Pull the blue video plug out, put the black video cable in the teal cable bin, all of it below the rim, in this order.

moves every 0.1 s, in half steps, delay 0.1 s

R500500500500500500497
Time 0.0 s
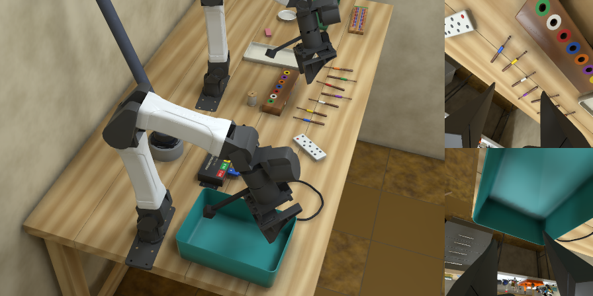C545 R524768451540592499473513595075 L564770600532593482483524595075

R496500512500504500500
R490502534502510499494
R481502569504518498500
R469506604505526496495
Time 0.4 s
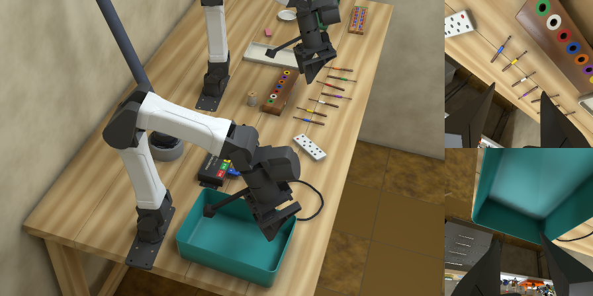C545 R524768454540592500473512596066 L564770600532593482483524595075

R459506632507536495500
R457506643508546492494
R457508648508554492500
R456512646508560492495
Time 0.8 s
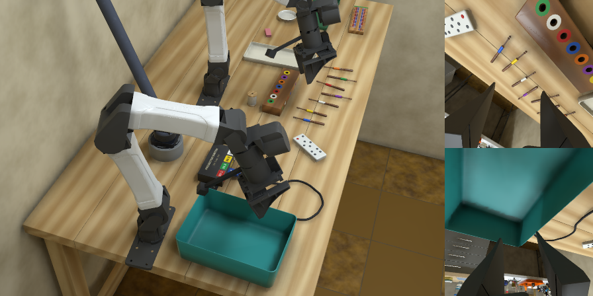C545 R519769473541591500480509598055 L564770600532593482483524595075

R455518644508562492500
R455526642508564492500
R452534636508566492500
R451546633507566495500
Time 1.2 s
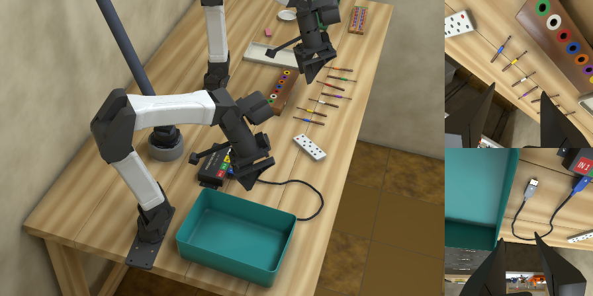C545 R514770495544590498496504600050 L564770600532593482483524595075

R453556628506566498500
R455556622505564496497
R465548610504560494497
R477534596505552491500
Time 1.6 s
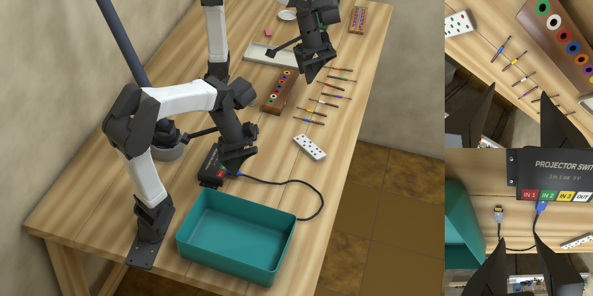C545 R506778513541591490516504599047 L564770600532593482483524595075

R491516573506542489500
R502504547
hold
hold
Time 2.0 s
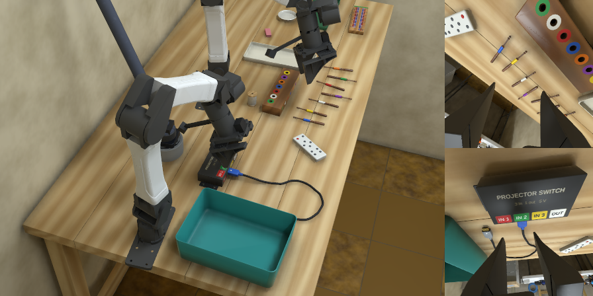C545 R504781522542590487530500595047 L564770600532593482483524595075

R510498503500510496500
R514516503503510501500
R522538502506510504500
R527560502509512507500
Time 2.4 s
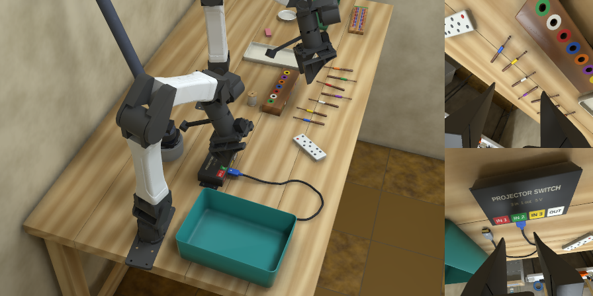C545 R504782521542590486533500594047 L564770600532593482483524595075

R527578502512510508500
R518586501
R509582507
R505560513
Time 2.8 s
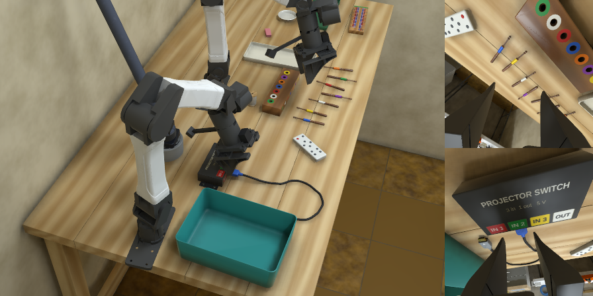C545 R507791520538591485538499592047 L564770600532593482483524595075

hold
hold
hold
R502520506502498504493
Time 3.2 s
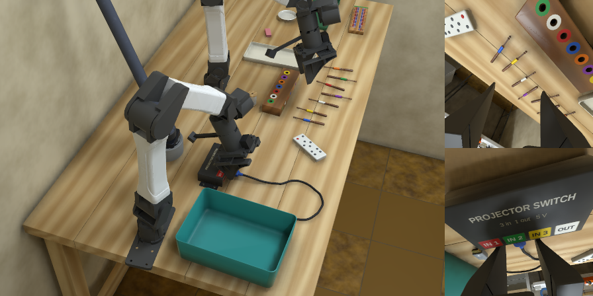C545 R508793522539591488538495592047 L564770600532593482483524595075

R500522504500496504500
R500522504
R499520503
hold
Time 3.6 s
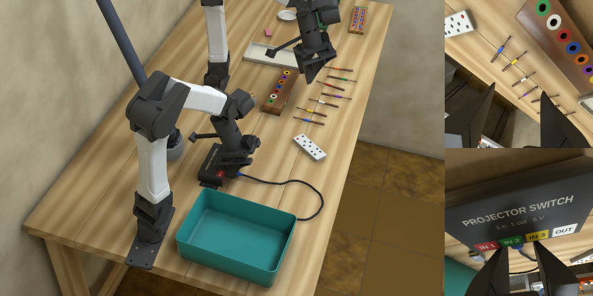C545 R509795523539591489537496593040 L564770600532593482483524595075

R498514501500498504494
hold
hold
R496514500500498504466
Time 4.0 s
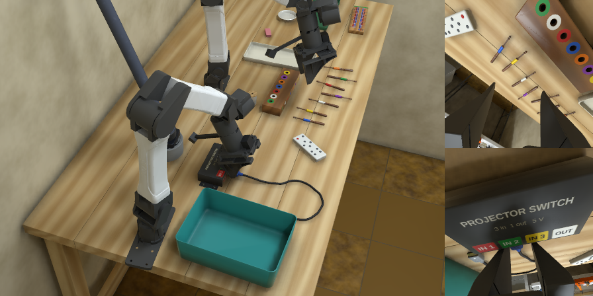C545 R509795523539591489537496593034 L564770600532593482483524595075

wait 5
R526498500500504489500
R550486490497508477500
R576474484494512466500
R596464480492516456500
R614458477491520447500
R627452473490522439500
R640446468489524435500
R652440465489526431500
R660438462487528427500
R667434459487530425500
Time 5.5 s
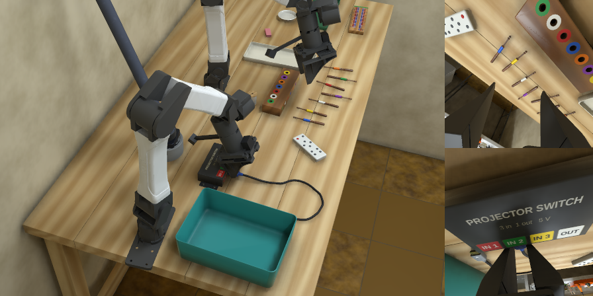C545 R510795521540591486538498593019 L564770600532593482483524595075

R667432459486530424500
R637438471
R578458490
hold
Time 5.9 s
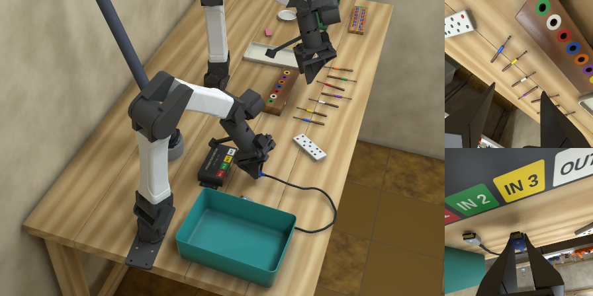C545 R527789516560577476547491588019 L564770600532593482483524595075

hold
hold
hold
R510484503499496498500
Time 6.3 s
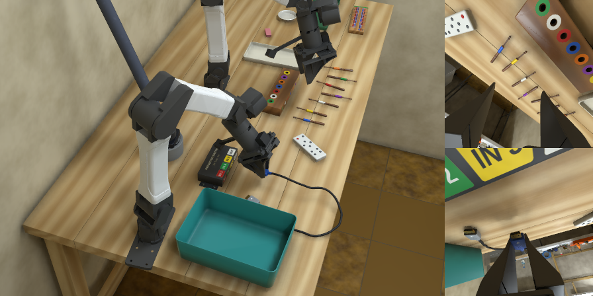C545 R529788515562574475547490588019 L564770600532593482483524595075

R496476500500490506500
R490446496500478511500
R485410489501464517500
R481372484503450518500
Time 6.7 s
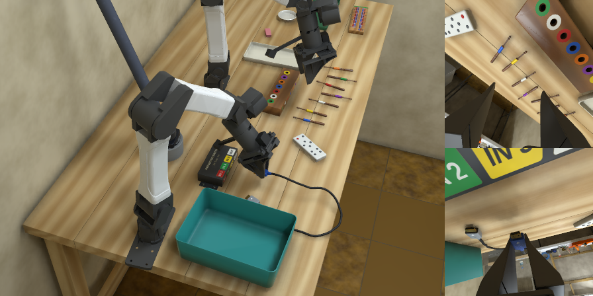C545 R528787514560576476543494590019 L564770600532593482483524595075

R479344481504440516500
R473336477503432514500
R464340471498428512500
R458344466495426509500
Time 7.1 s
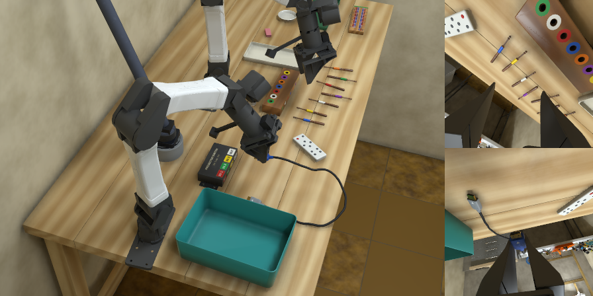C545 R528766512562578493524490597019 L564770600532593482483524595075

R458344461494424502500
R455340460493424494500
R455336458495426487500
R450338458494428481500
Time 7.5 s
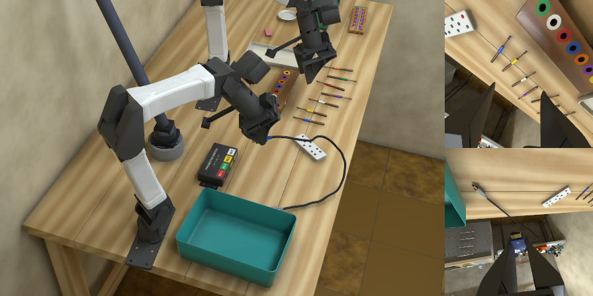C545 R525746507563577509496491600019 L564770600532593482483524595075

R446342457492430475500
R443342456492436471500
R442340459493444466500
R444332463496458463500
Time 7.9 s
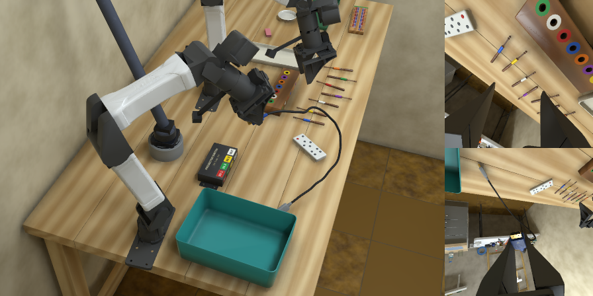C545 R520725502568569525471494596019 L564770600532593482483524595075

R446326468501470461500
R446326468505482459500
R445332466509492459500
R444348465511498463500
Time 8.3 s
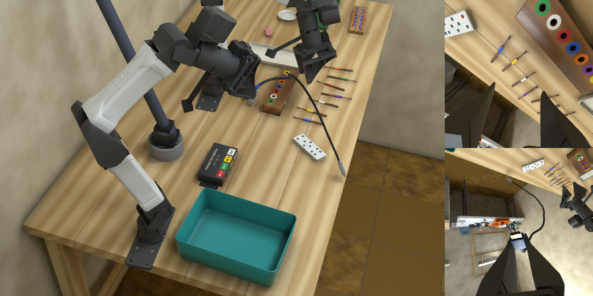C545 R515700498578553534461498592019 L564770600532593482483524595075

R447366466510500468500
R452392468508502473500
R456416471504504479500
R463440472502504484500
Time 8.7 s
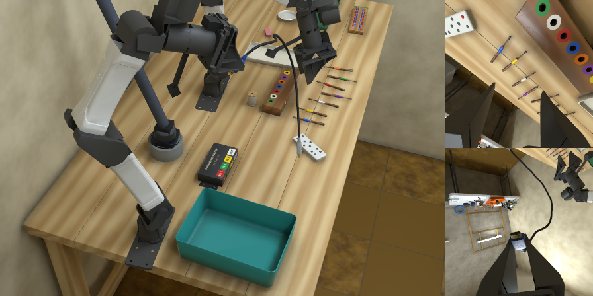C545 R508681494585536538460498592019 L564770600532593482483524595075

R469458476500504489500
R476476479500504494500
hold
hold
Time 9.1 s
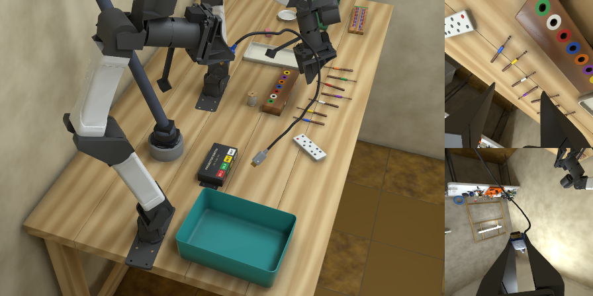C545 R504675492588530537461499592019 L564770600532593482483524595075

R498502494
R498500496
hold
hold
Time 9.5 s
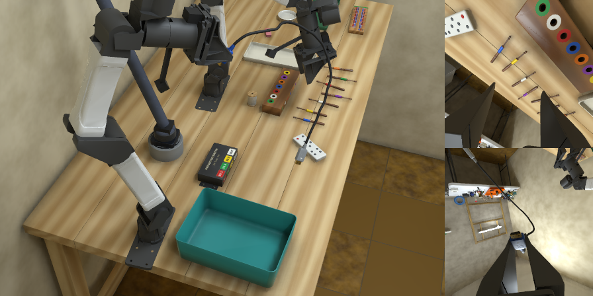C545 R504676492587531537461499592019 L564770600532593482483524595075

hold
hold
hold
hold
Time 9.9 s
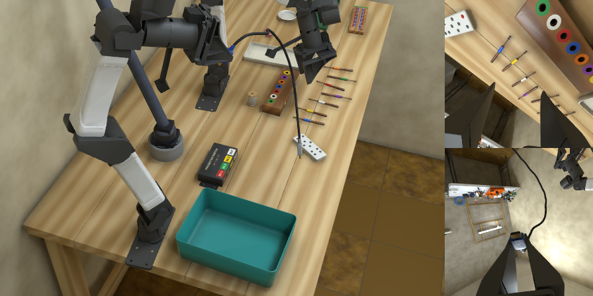C545 R504676492587532537461499592019 L564770600532593482483524595075

hold
hold
hold
hold
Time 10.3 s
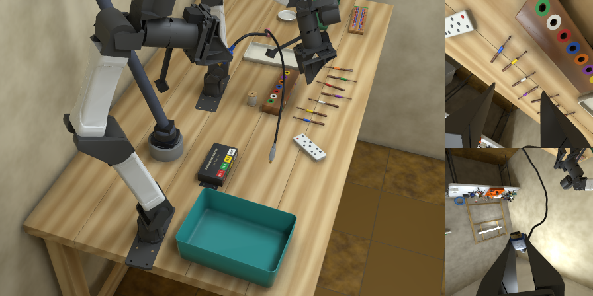C545 R504676492587532537461499592019 L564770600532593482483524595075

hold
hold
hold
hold
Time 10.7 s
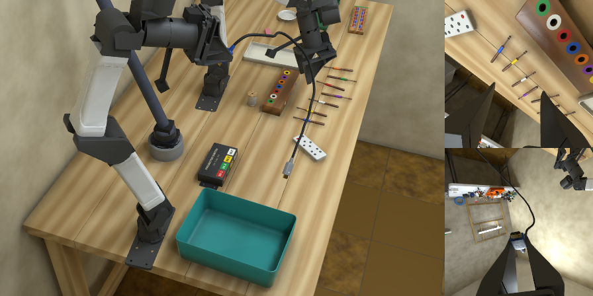C545 R504676492587532537461499592019 L564770600532593482483524595075

hold
hold
hold
hold
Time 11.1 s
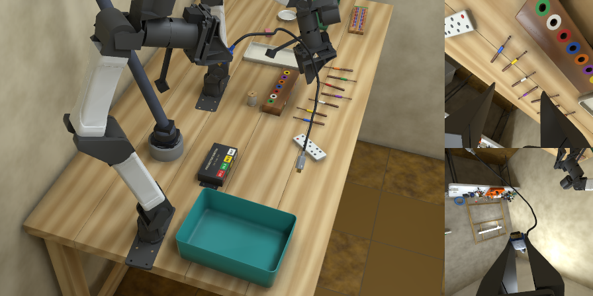C545 R504676492587532537461499592019 L564770600532593482483524595075

hold
hold
hold
hold
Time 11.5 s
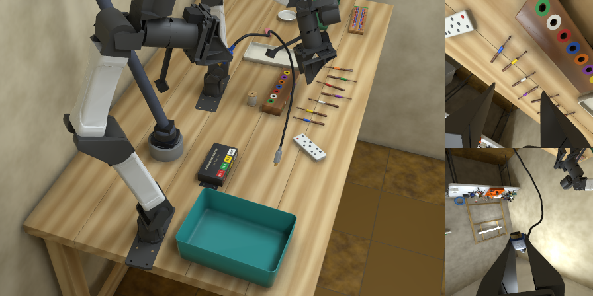C545 R504676492587532537461499592019 L564770600532593482483524595075

hold
hold
hold
hold
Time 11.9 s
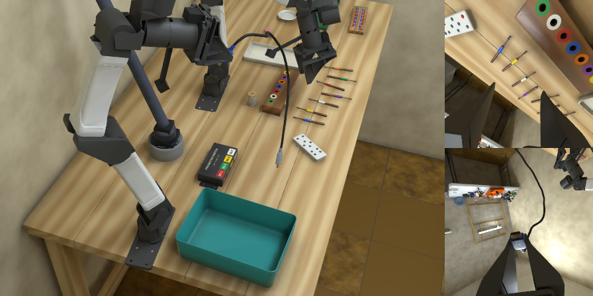C545 R504676492587532537461499592019 L564770600532593482483524595075

hold
hold
hold
hold
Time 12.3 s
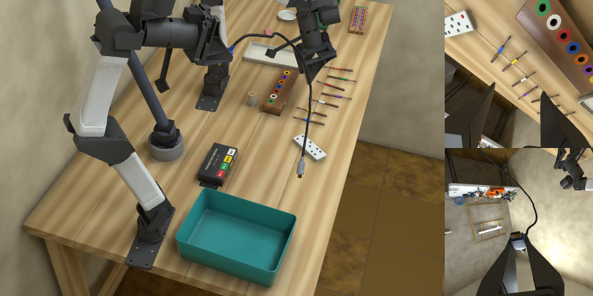C545 R504676492587532537461499592019 L564770600532593482483524595075

hold
hold
hold
hold
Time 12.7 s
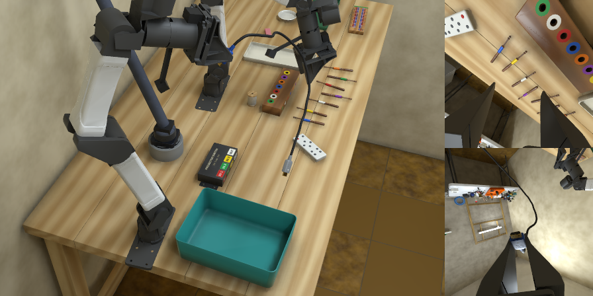C545 R504676492587532537461499592019 L564770600532593482483524595075

hold
hold
hold
hold
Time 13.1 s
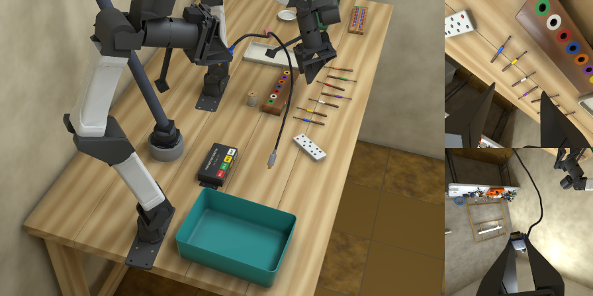C545 R504676492587532537461499592019 L564770600532593482483524595075

hold
hold
hold
hold
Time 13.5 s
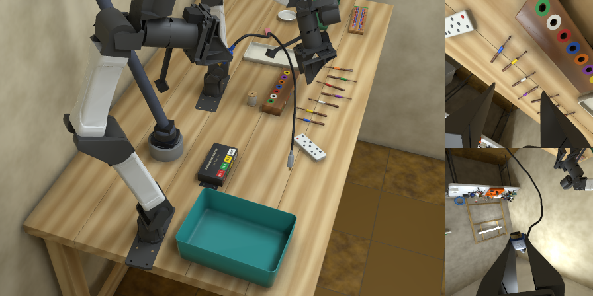C545 R504676492587532537461499592019 L564770600532593482483524595075

hold
hold
hold
hold
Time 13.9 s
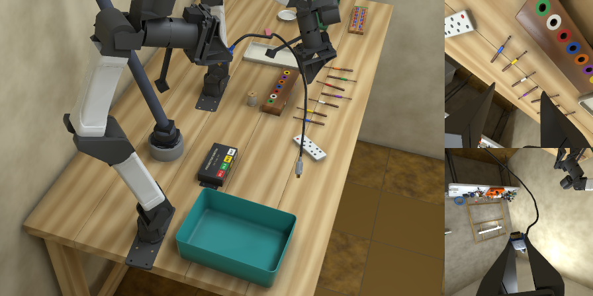C545 R504676492587532537461499592019 L564770600532593482483524595075

hold
hold
hold
hold
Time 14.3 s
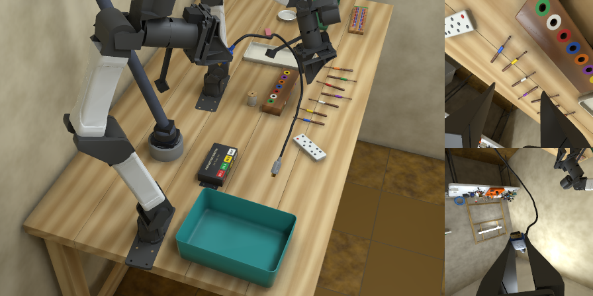C545 R504676492587532537461499592019 L564770600532593482483524595075

hold
hold
hold
hold
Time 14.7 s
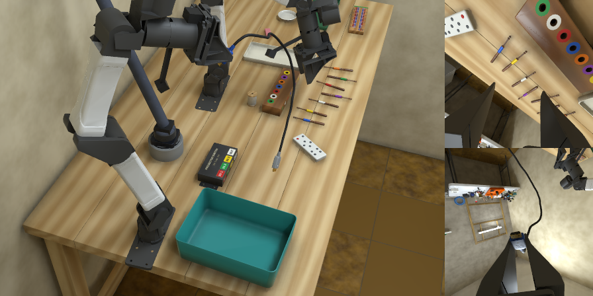C545 R504676492587532537461499592019 L564770600532593482483524595075

hold
hold
hold
hold
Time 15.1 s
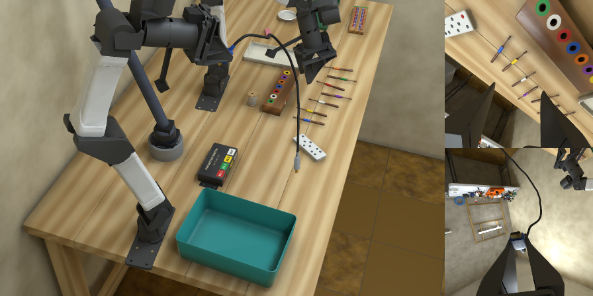C545 R504676492587532537461499592019 L564770600532593482483524595075

hold
hold
hold
hold
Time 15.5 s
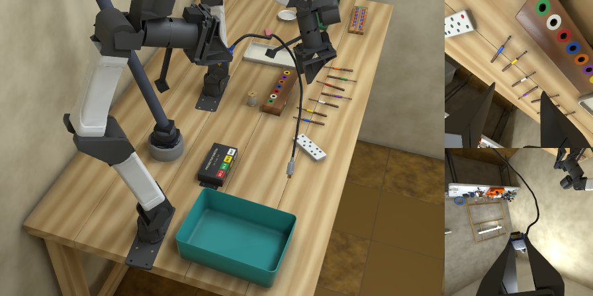C545 R504676492587532537461499592019 L564770600532593482483524595075

hold
hold
hold
hold
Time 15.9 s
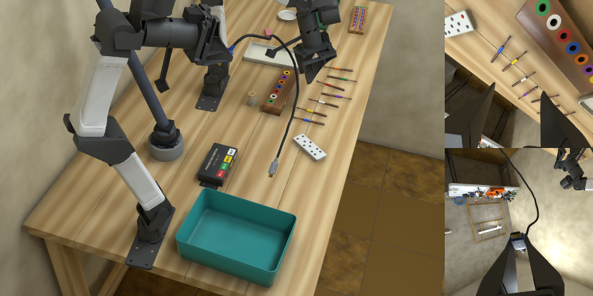C545 R504676492587532537461499592019 L564770600532593482483524595075

hold
hold
hold
hold
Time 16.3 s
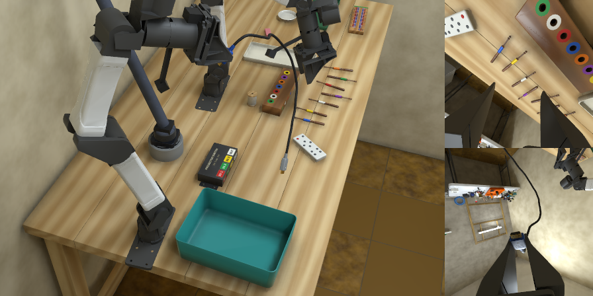C545 R504676492587532537461499592019 L564770600532593482483524595075

hold
hold
hold
hold
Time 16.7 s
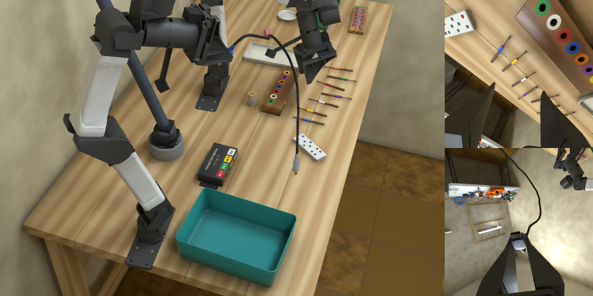C545 R504676492587532537461499592019 L564770600532593482483524595075

hold
hold
hold
hold
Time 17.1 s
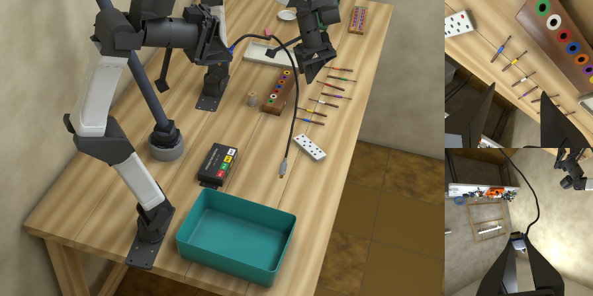C545 R504676492587532537461499592019 L564770600532593482483524595075

hold
hold
hold
hold
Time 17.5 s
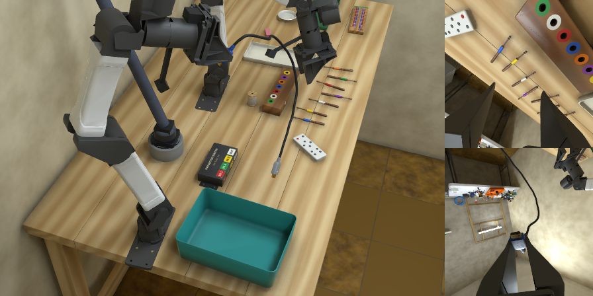C545 R504676492587532537461499592019 L564770600532593482483524595075

hold
hold
hold
hold
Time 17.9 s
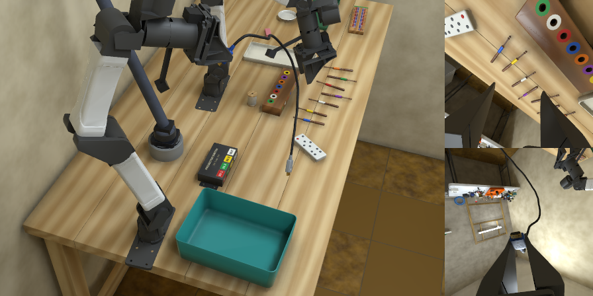C545 R504676492587532537461499592019 L564770600532593482483524595075

hold
hold
hold
hold
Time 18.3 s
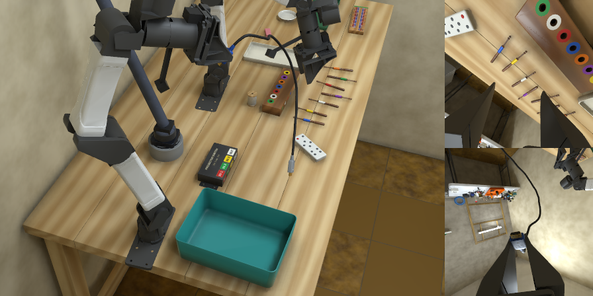C545 R504676492587532537461499592019 L564770600532593482483524595075

hold
hold
hold
hold
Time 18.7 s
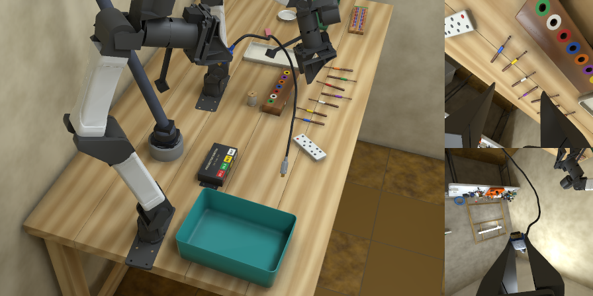C545 R504676492587532537461499592019 L564770600532593482483524595075

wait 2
R498500479499510498500
R495504461499520498500
R490508439499530498500
R488514425499540498500
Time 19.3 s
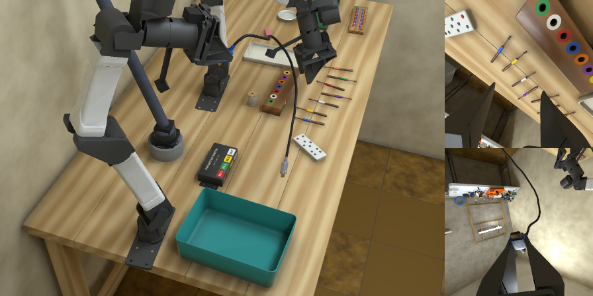C545 R504676490588531535463499593019 L564770600532593482483524595075

R480510415501546497500
R473508414500546496500
R466520419500546500500
R463544426499544507500
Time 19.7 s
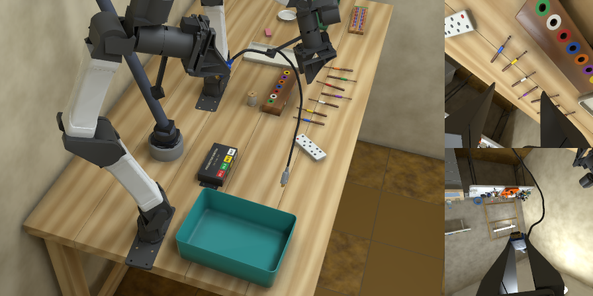C545 R502678480593532518481500598019 L564770600532593482483524595075

R458578446499534518500
R456608457499526529500
R457628464499524535500
R457636470501520539500
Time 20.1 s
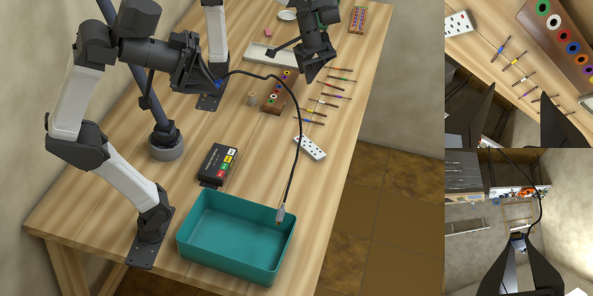C545 R496688472592539503497501600019 L564770600532593482483524595075

R453642480504516537500
R450648484504516537500
R446652485505518539500
R445656486507518538500
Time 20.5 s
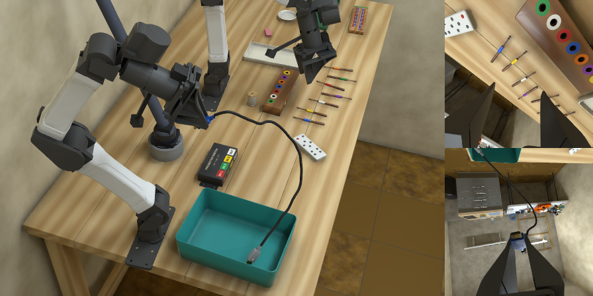C545 R491707467583555492509501600019 L564770600532593482483524595075

R446656485508520540500
R447658487510522539500
R452660494509516542500
R458660504512510545500
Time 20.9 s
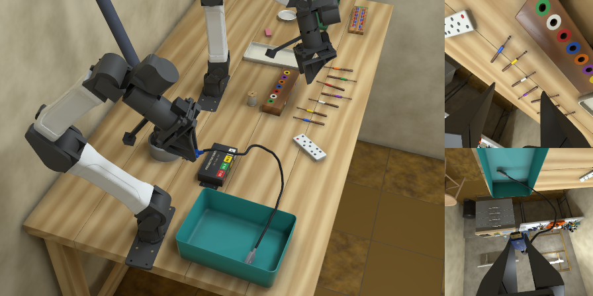C545 R484728464571569485520501598019 L564770600532593482483524595075

R470658506513502547500
R481652501511498547500
R496638502508488540500
R510618504506476530500
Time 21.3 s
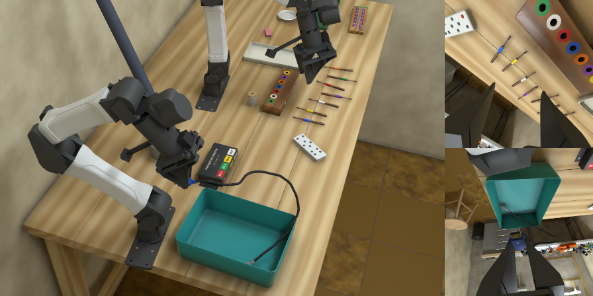C545 R478750465552585487523501597019 L564770600532593482483524595075

R522590506504470516500
R528562504502472506500
R527538502
hold
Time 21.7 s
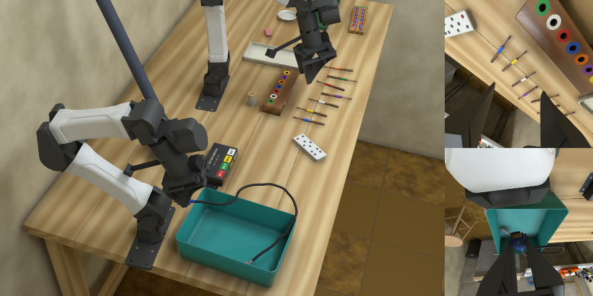C545 R478763466542591494513500599019 L564770600532593482483524595075

hold
hold
R513506499
hold
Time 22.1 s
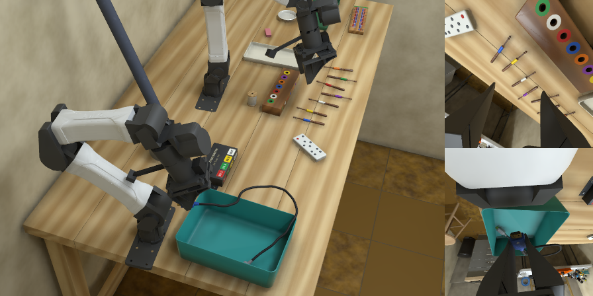C545 R480764466543590495509501600019 L564770600532593482483524595075

R509504501
R512486513503494497500
R514466529506488493500
R521440550510480487500
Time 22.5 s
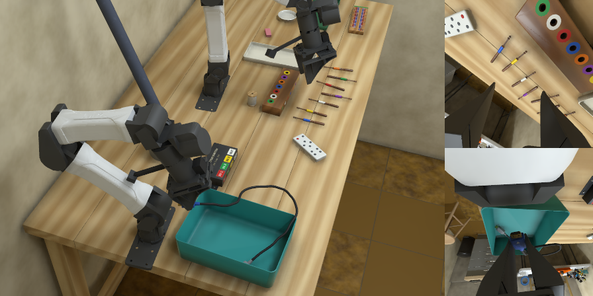C545 R480764466544590497507500600019 L564770600532593482483524595075

R528412568513474479500
R525396581516472476500
R517392588521472476500
R504396589525474481500
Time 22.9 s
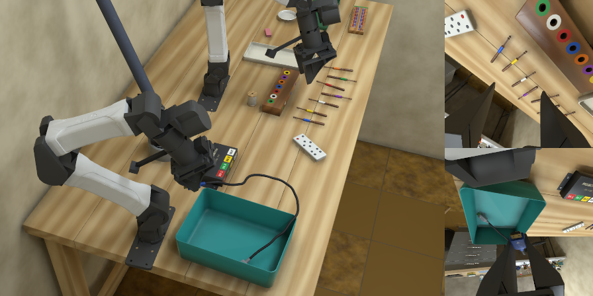C545 R485752477553584511488494599019 L564770600532593482483524595075

R493398587527476487500
R483400585530476490500
R472402585531476492500
R464404582533474495500
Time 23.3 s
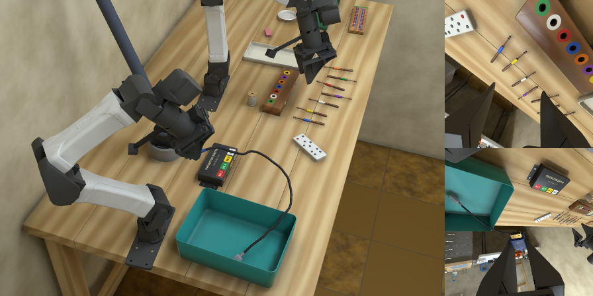C545 R484739489555577531470484594019 L564770600532593482483524595075

R454406577533474497500
R451406570535476501500
R449412560534478503500
R467434535525492503500
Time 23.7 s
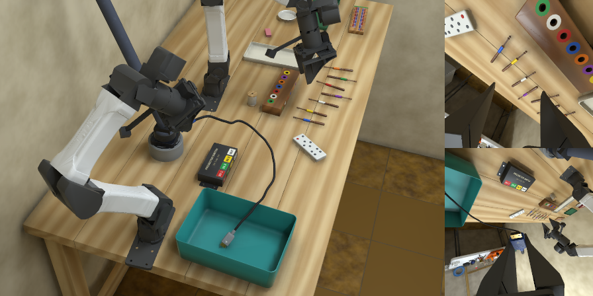C545 R477726500550570552454471584019 L564770600532593482483524595075

R489464505512508502500
R515498472498526501500
R531526448487536499500
R538540430480544499500
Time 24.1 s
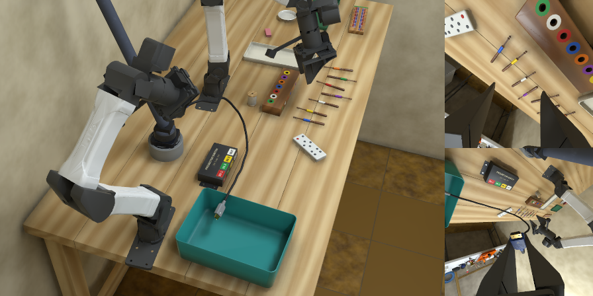C545 R476722501551567553457467584019 L564770600532593482483524595075

R539552417476546499500
R530560410470542501500
R519562410471538503500
R507562413470534506500
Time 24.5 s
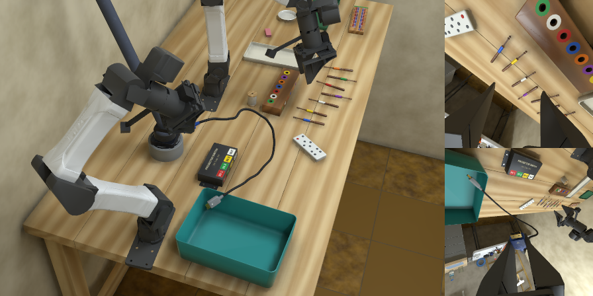C545 R483729489563571531480476595019 L564770600532593482483524595075

R497560415472534510500
R490560418472532511500
R486562419476534514500
R479564422476534516500
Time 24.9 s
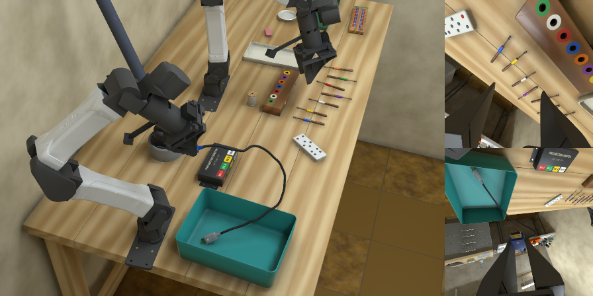C545 R484736478564576510501487599019 L564770600532593482483524595075

R474568426480532519500
R470584439484526524500
R471602451489520531500
R474618468495510535500
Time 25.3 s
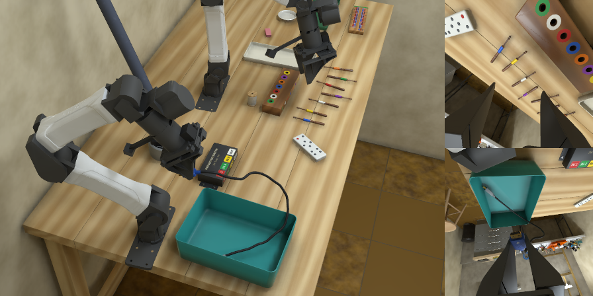C545 R481745468557582491521496598019 L564770600532593482483524595075

R480622482498504533500
R489604489500500526500
R498578494500498515500
R505548496
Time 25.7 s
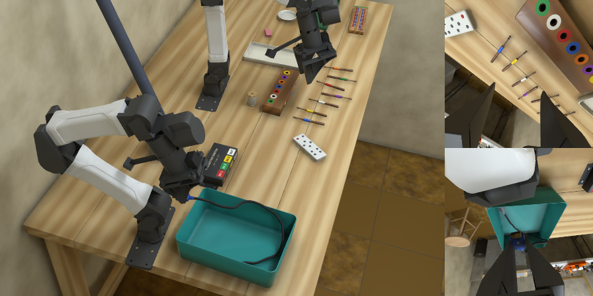C545 R477761466541591490524500597019 L564770600532593482483524595075

hold
hold
hold
hold
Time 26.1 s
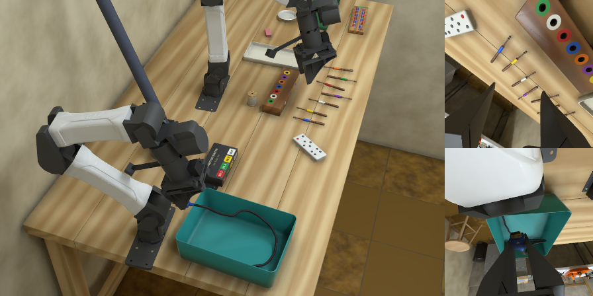C545 R477764466540591490524500597019 L564770600532593482483524595075

hold
R510506492499492503500
R516508487501482508500
R524510479502470514500
R532512474505458522500
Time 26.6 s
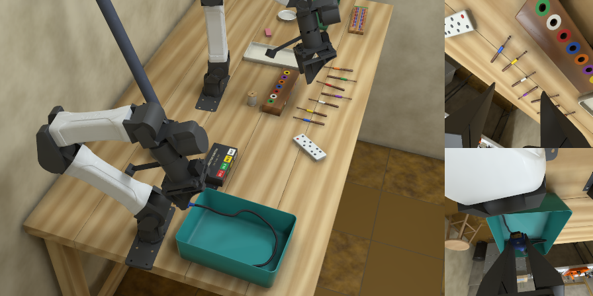C545 R477764465539591490523500597019 L564770600532593482483524595075

R541510472505448524500
R542508472505442522500
R541510474502436516500
R539518480500434511500
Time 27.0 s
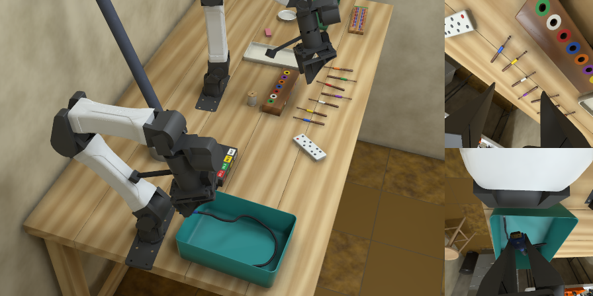C545 R479767462524597500507499600019 L564770600532593482483524595075

R533532484499434507500
R527544487496436506500
R522560491496440506500
R516576496497446508500
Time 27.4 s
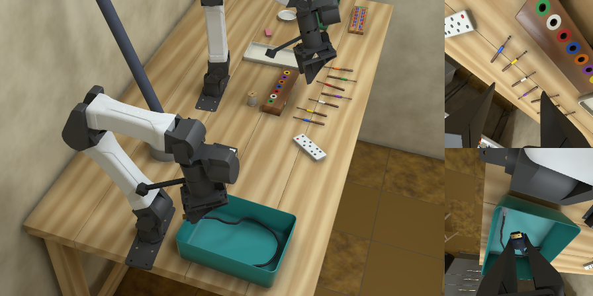C545 R483770460518598505482499598019 L564770600532593482483524595075

R514590498499456507500
R517598499498468505500
R519598499496476502500
R521590498
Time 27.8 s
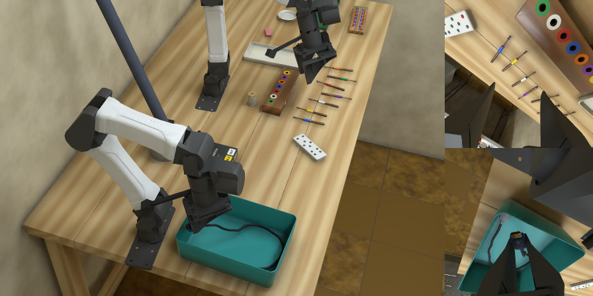C545 R482781460510599508465496593019 L564770600532593482483524595075

R524568496495488493500
R526544494
hold
hold
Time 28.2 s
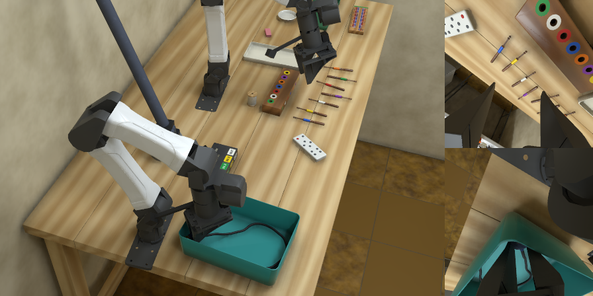C545 R483790460509599508461497592019 L564770600532593482483524595075

hold
hold
R500500500500500500500
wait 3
R500500500500500500513
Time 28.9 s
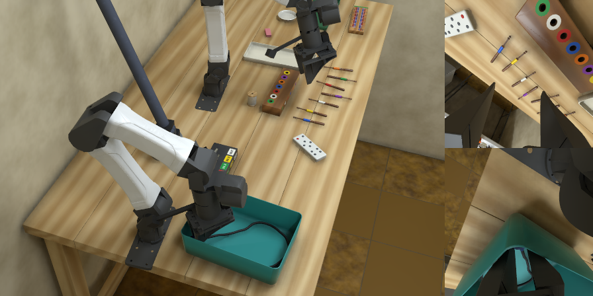C545 R484790460511599507461498592019 L564770600532593482483524595075

hold
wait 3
R501488497498496501500
R502472495497496499500
R505442496499496498503
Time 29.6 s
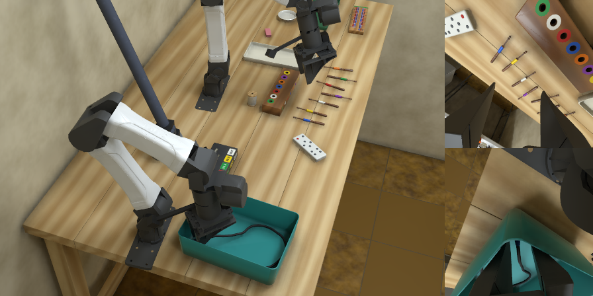C545 R484790460511599507460498592032 L564770600532593482483524595075

R507410495500496496520
R505384496502500484500
R493372499507504475516
R477374503511506469500
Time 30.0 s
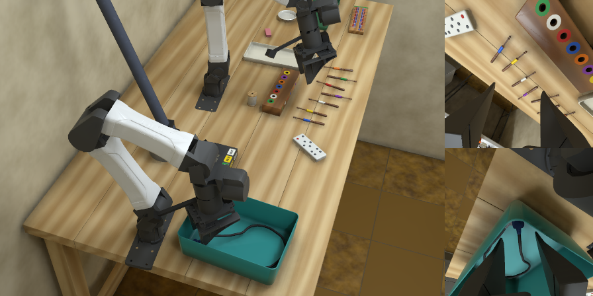C545 R487781459515599506460500592063 L564770600532593482483524595075

R467382509517508467507
R467400514518504471500
R473420518519500477500
R481444521515496483500
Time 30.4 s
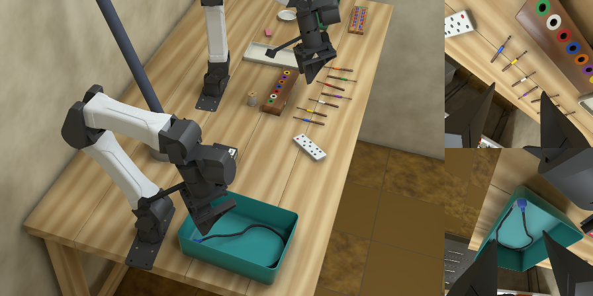C545 R484765457532595507468504595075 L564770600532593482483524595075

R487466521513492490500
hold
hold
hold
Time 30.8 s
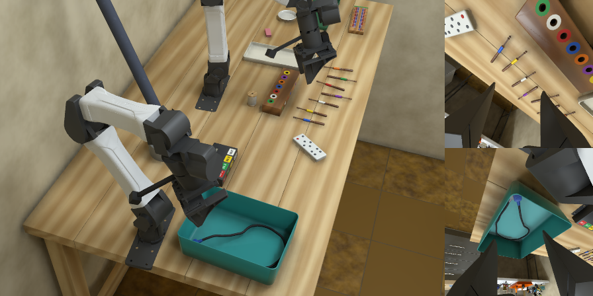C545 R482761458535593512467501594075 L564770600532593482483524595075

hold
hold
R502488504
hold
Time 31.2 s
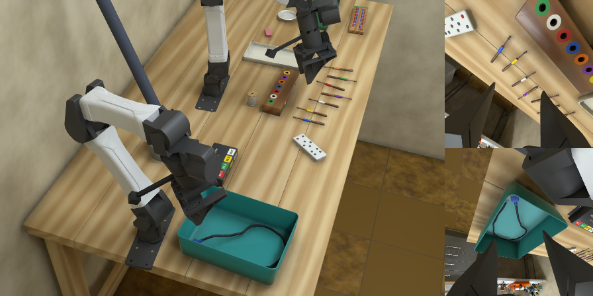C545 R482761459535593513466500594075 L564770600532593482483524595075

hold
hold
hold
hold
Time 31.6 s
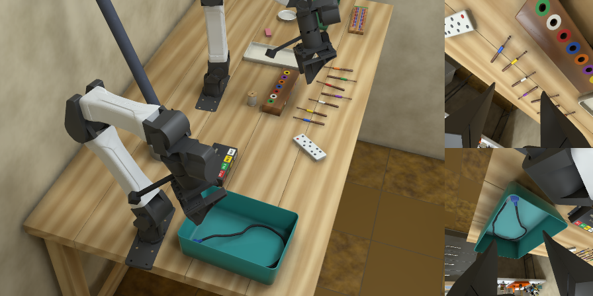C545 R482761459535593513466500594075 L564770600532593482483524595075

hold
hold
hold
hold
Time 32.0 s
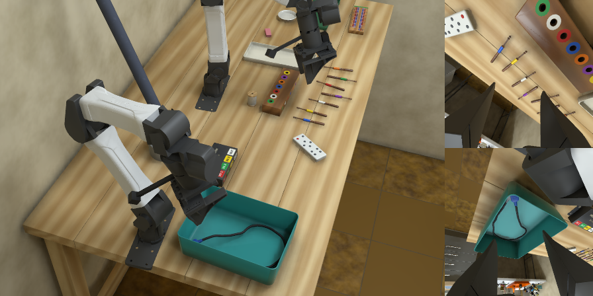C545 R482761459535593513466500594075 L564770600532593482483524595075

done
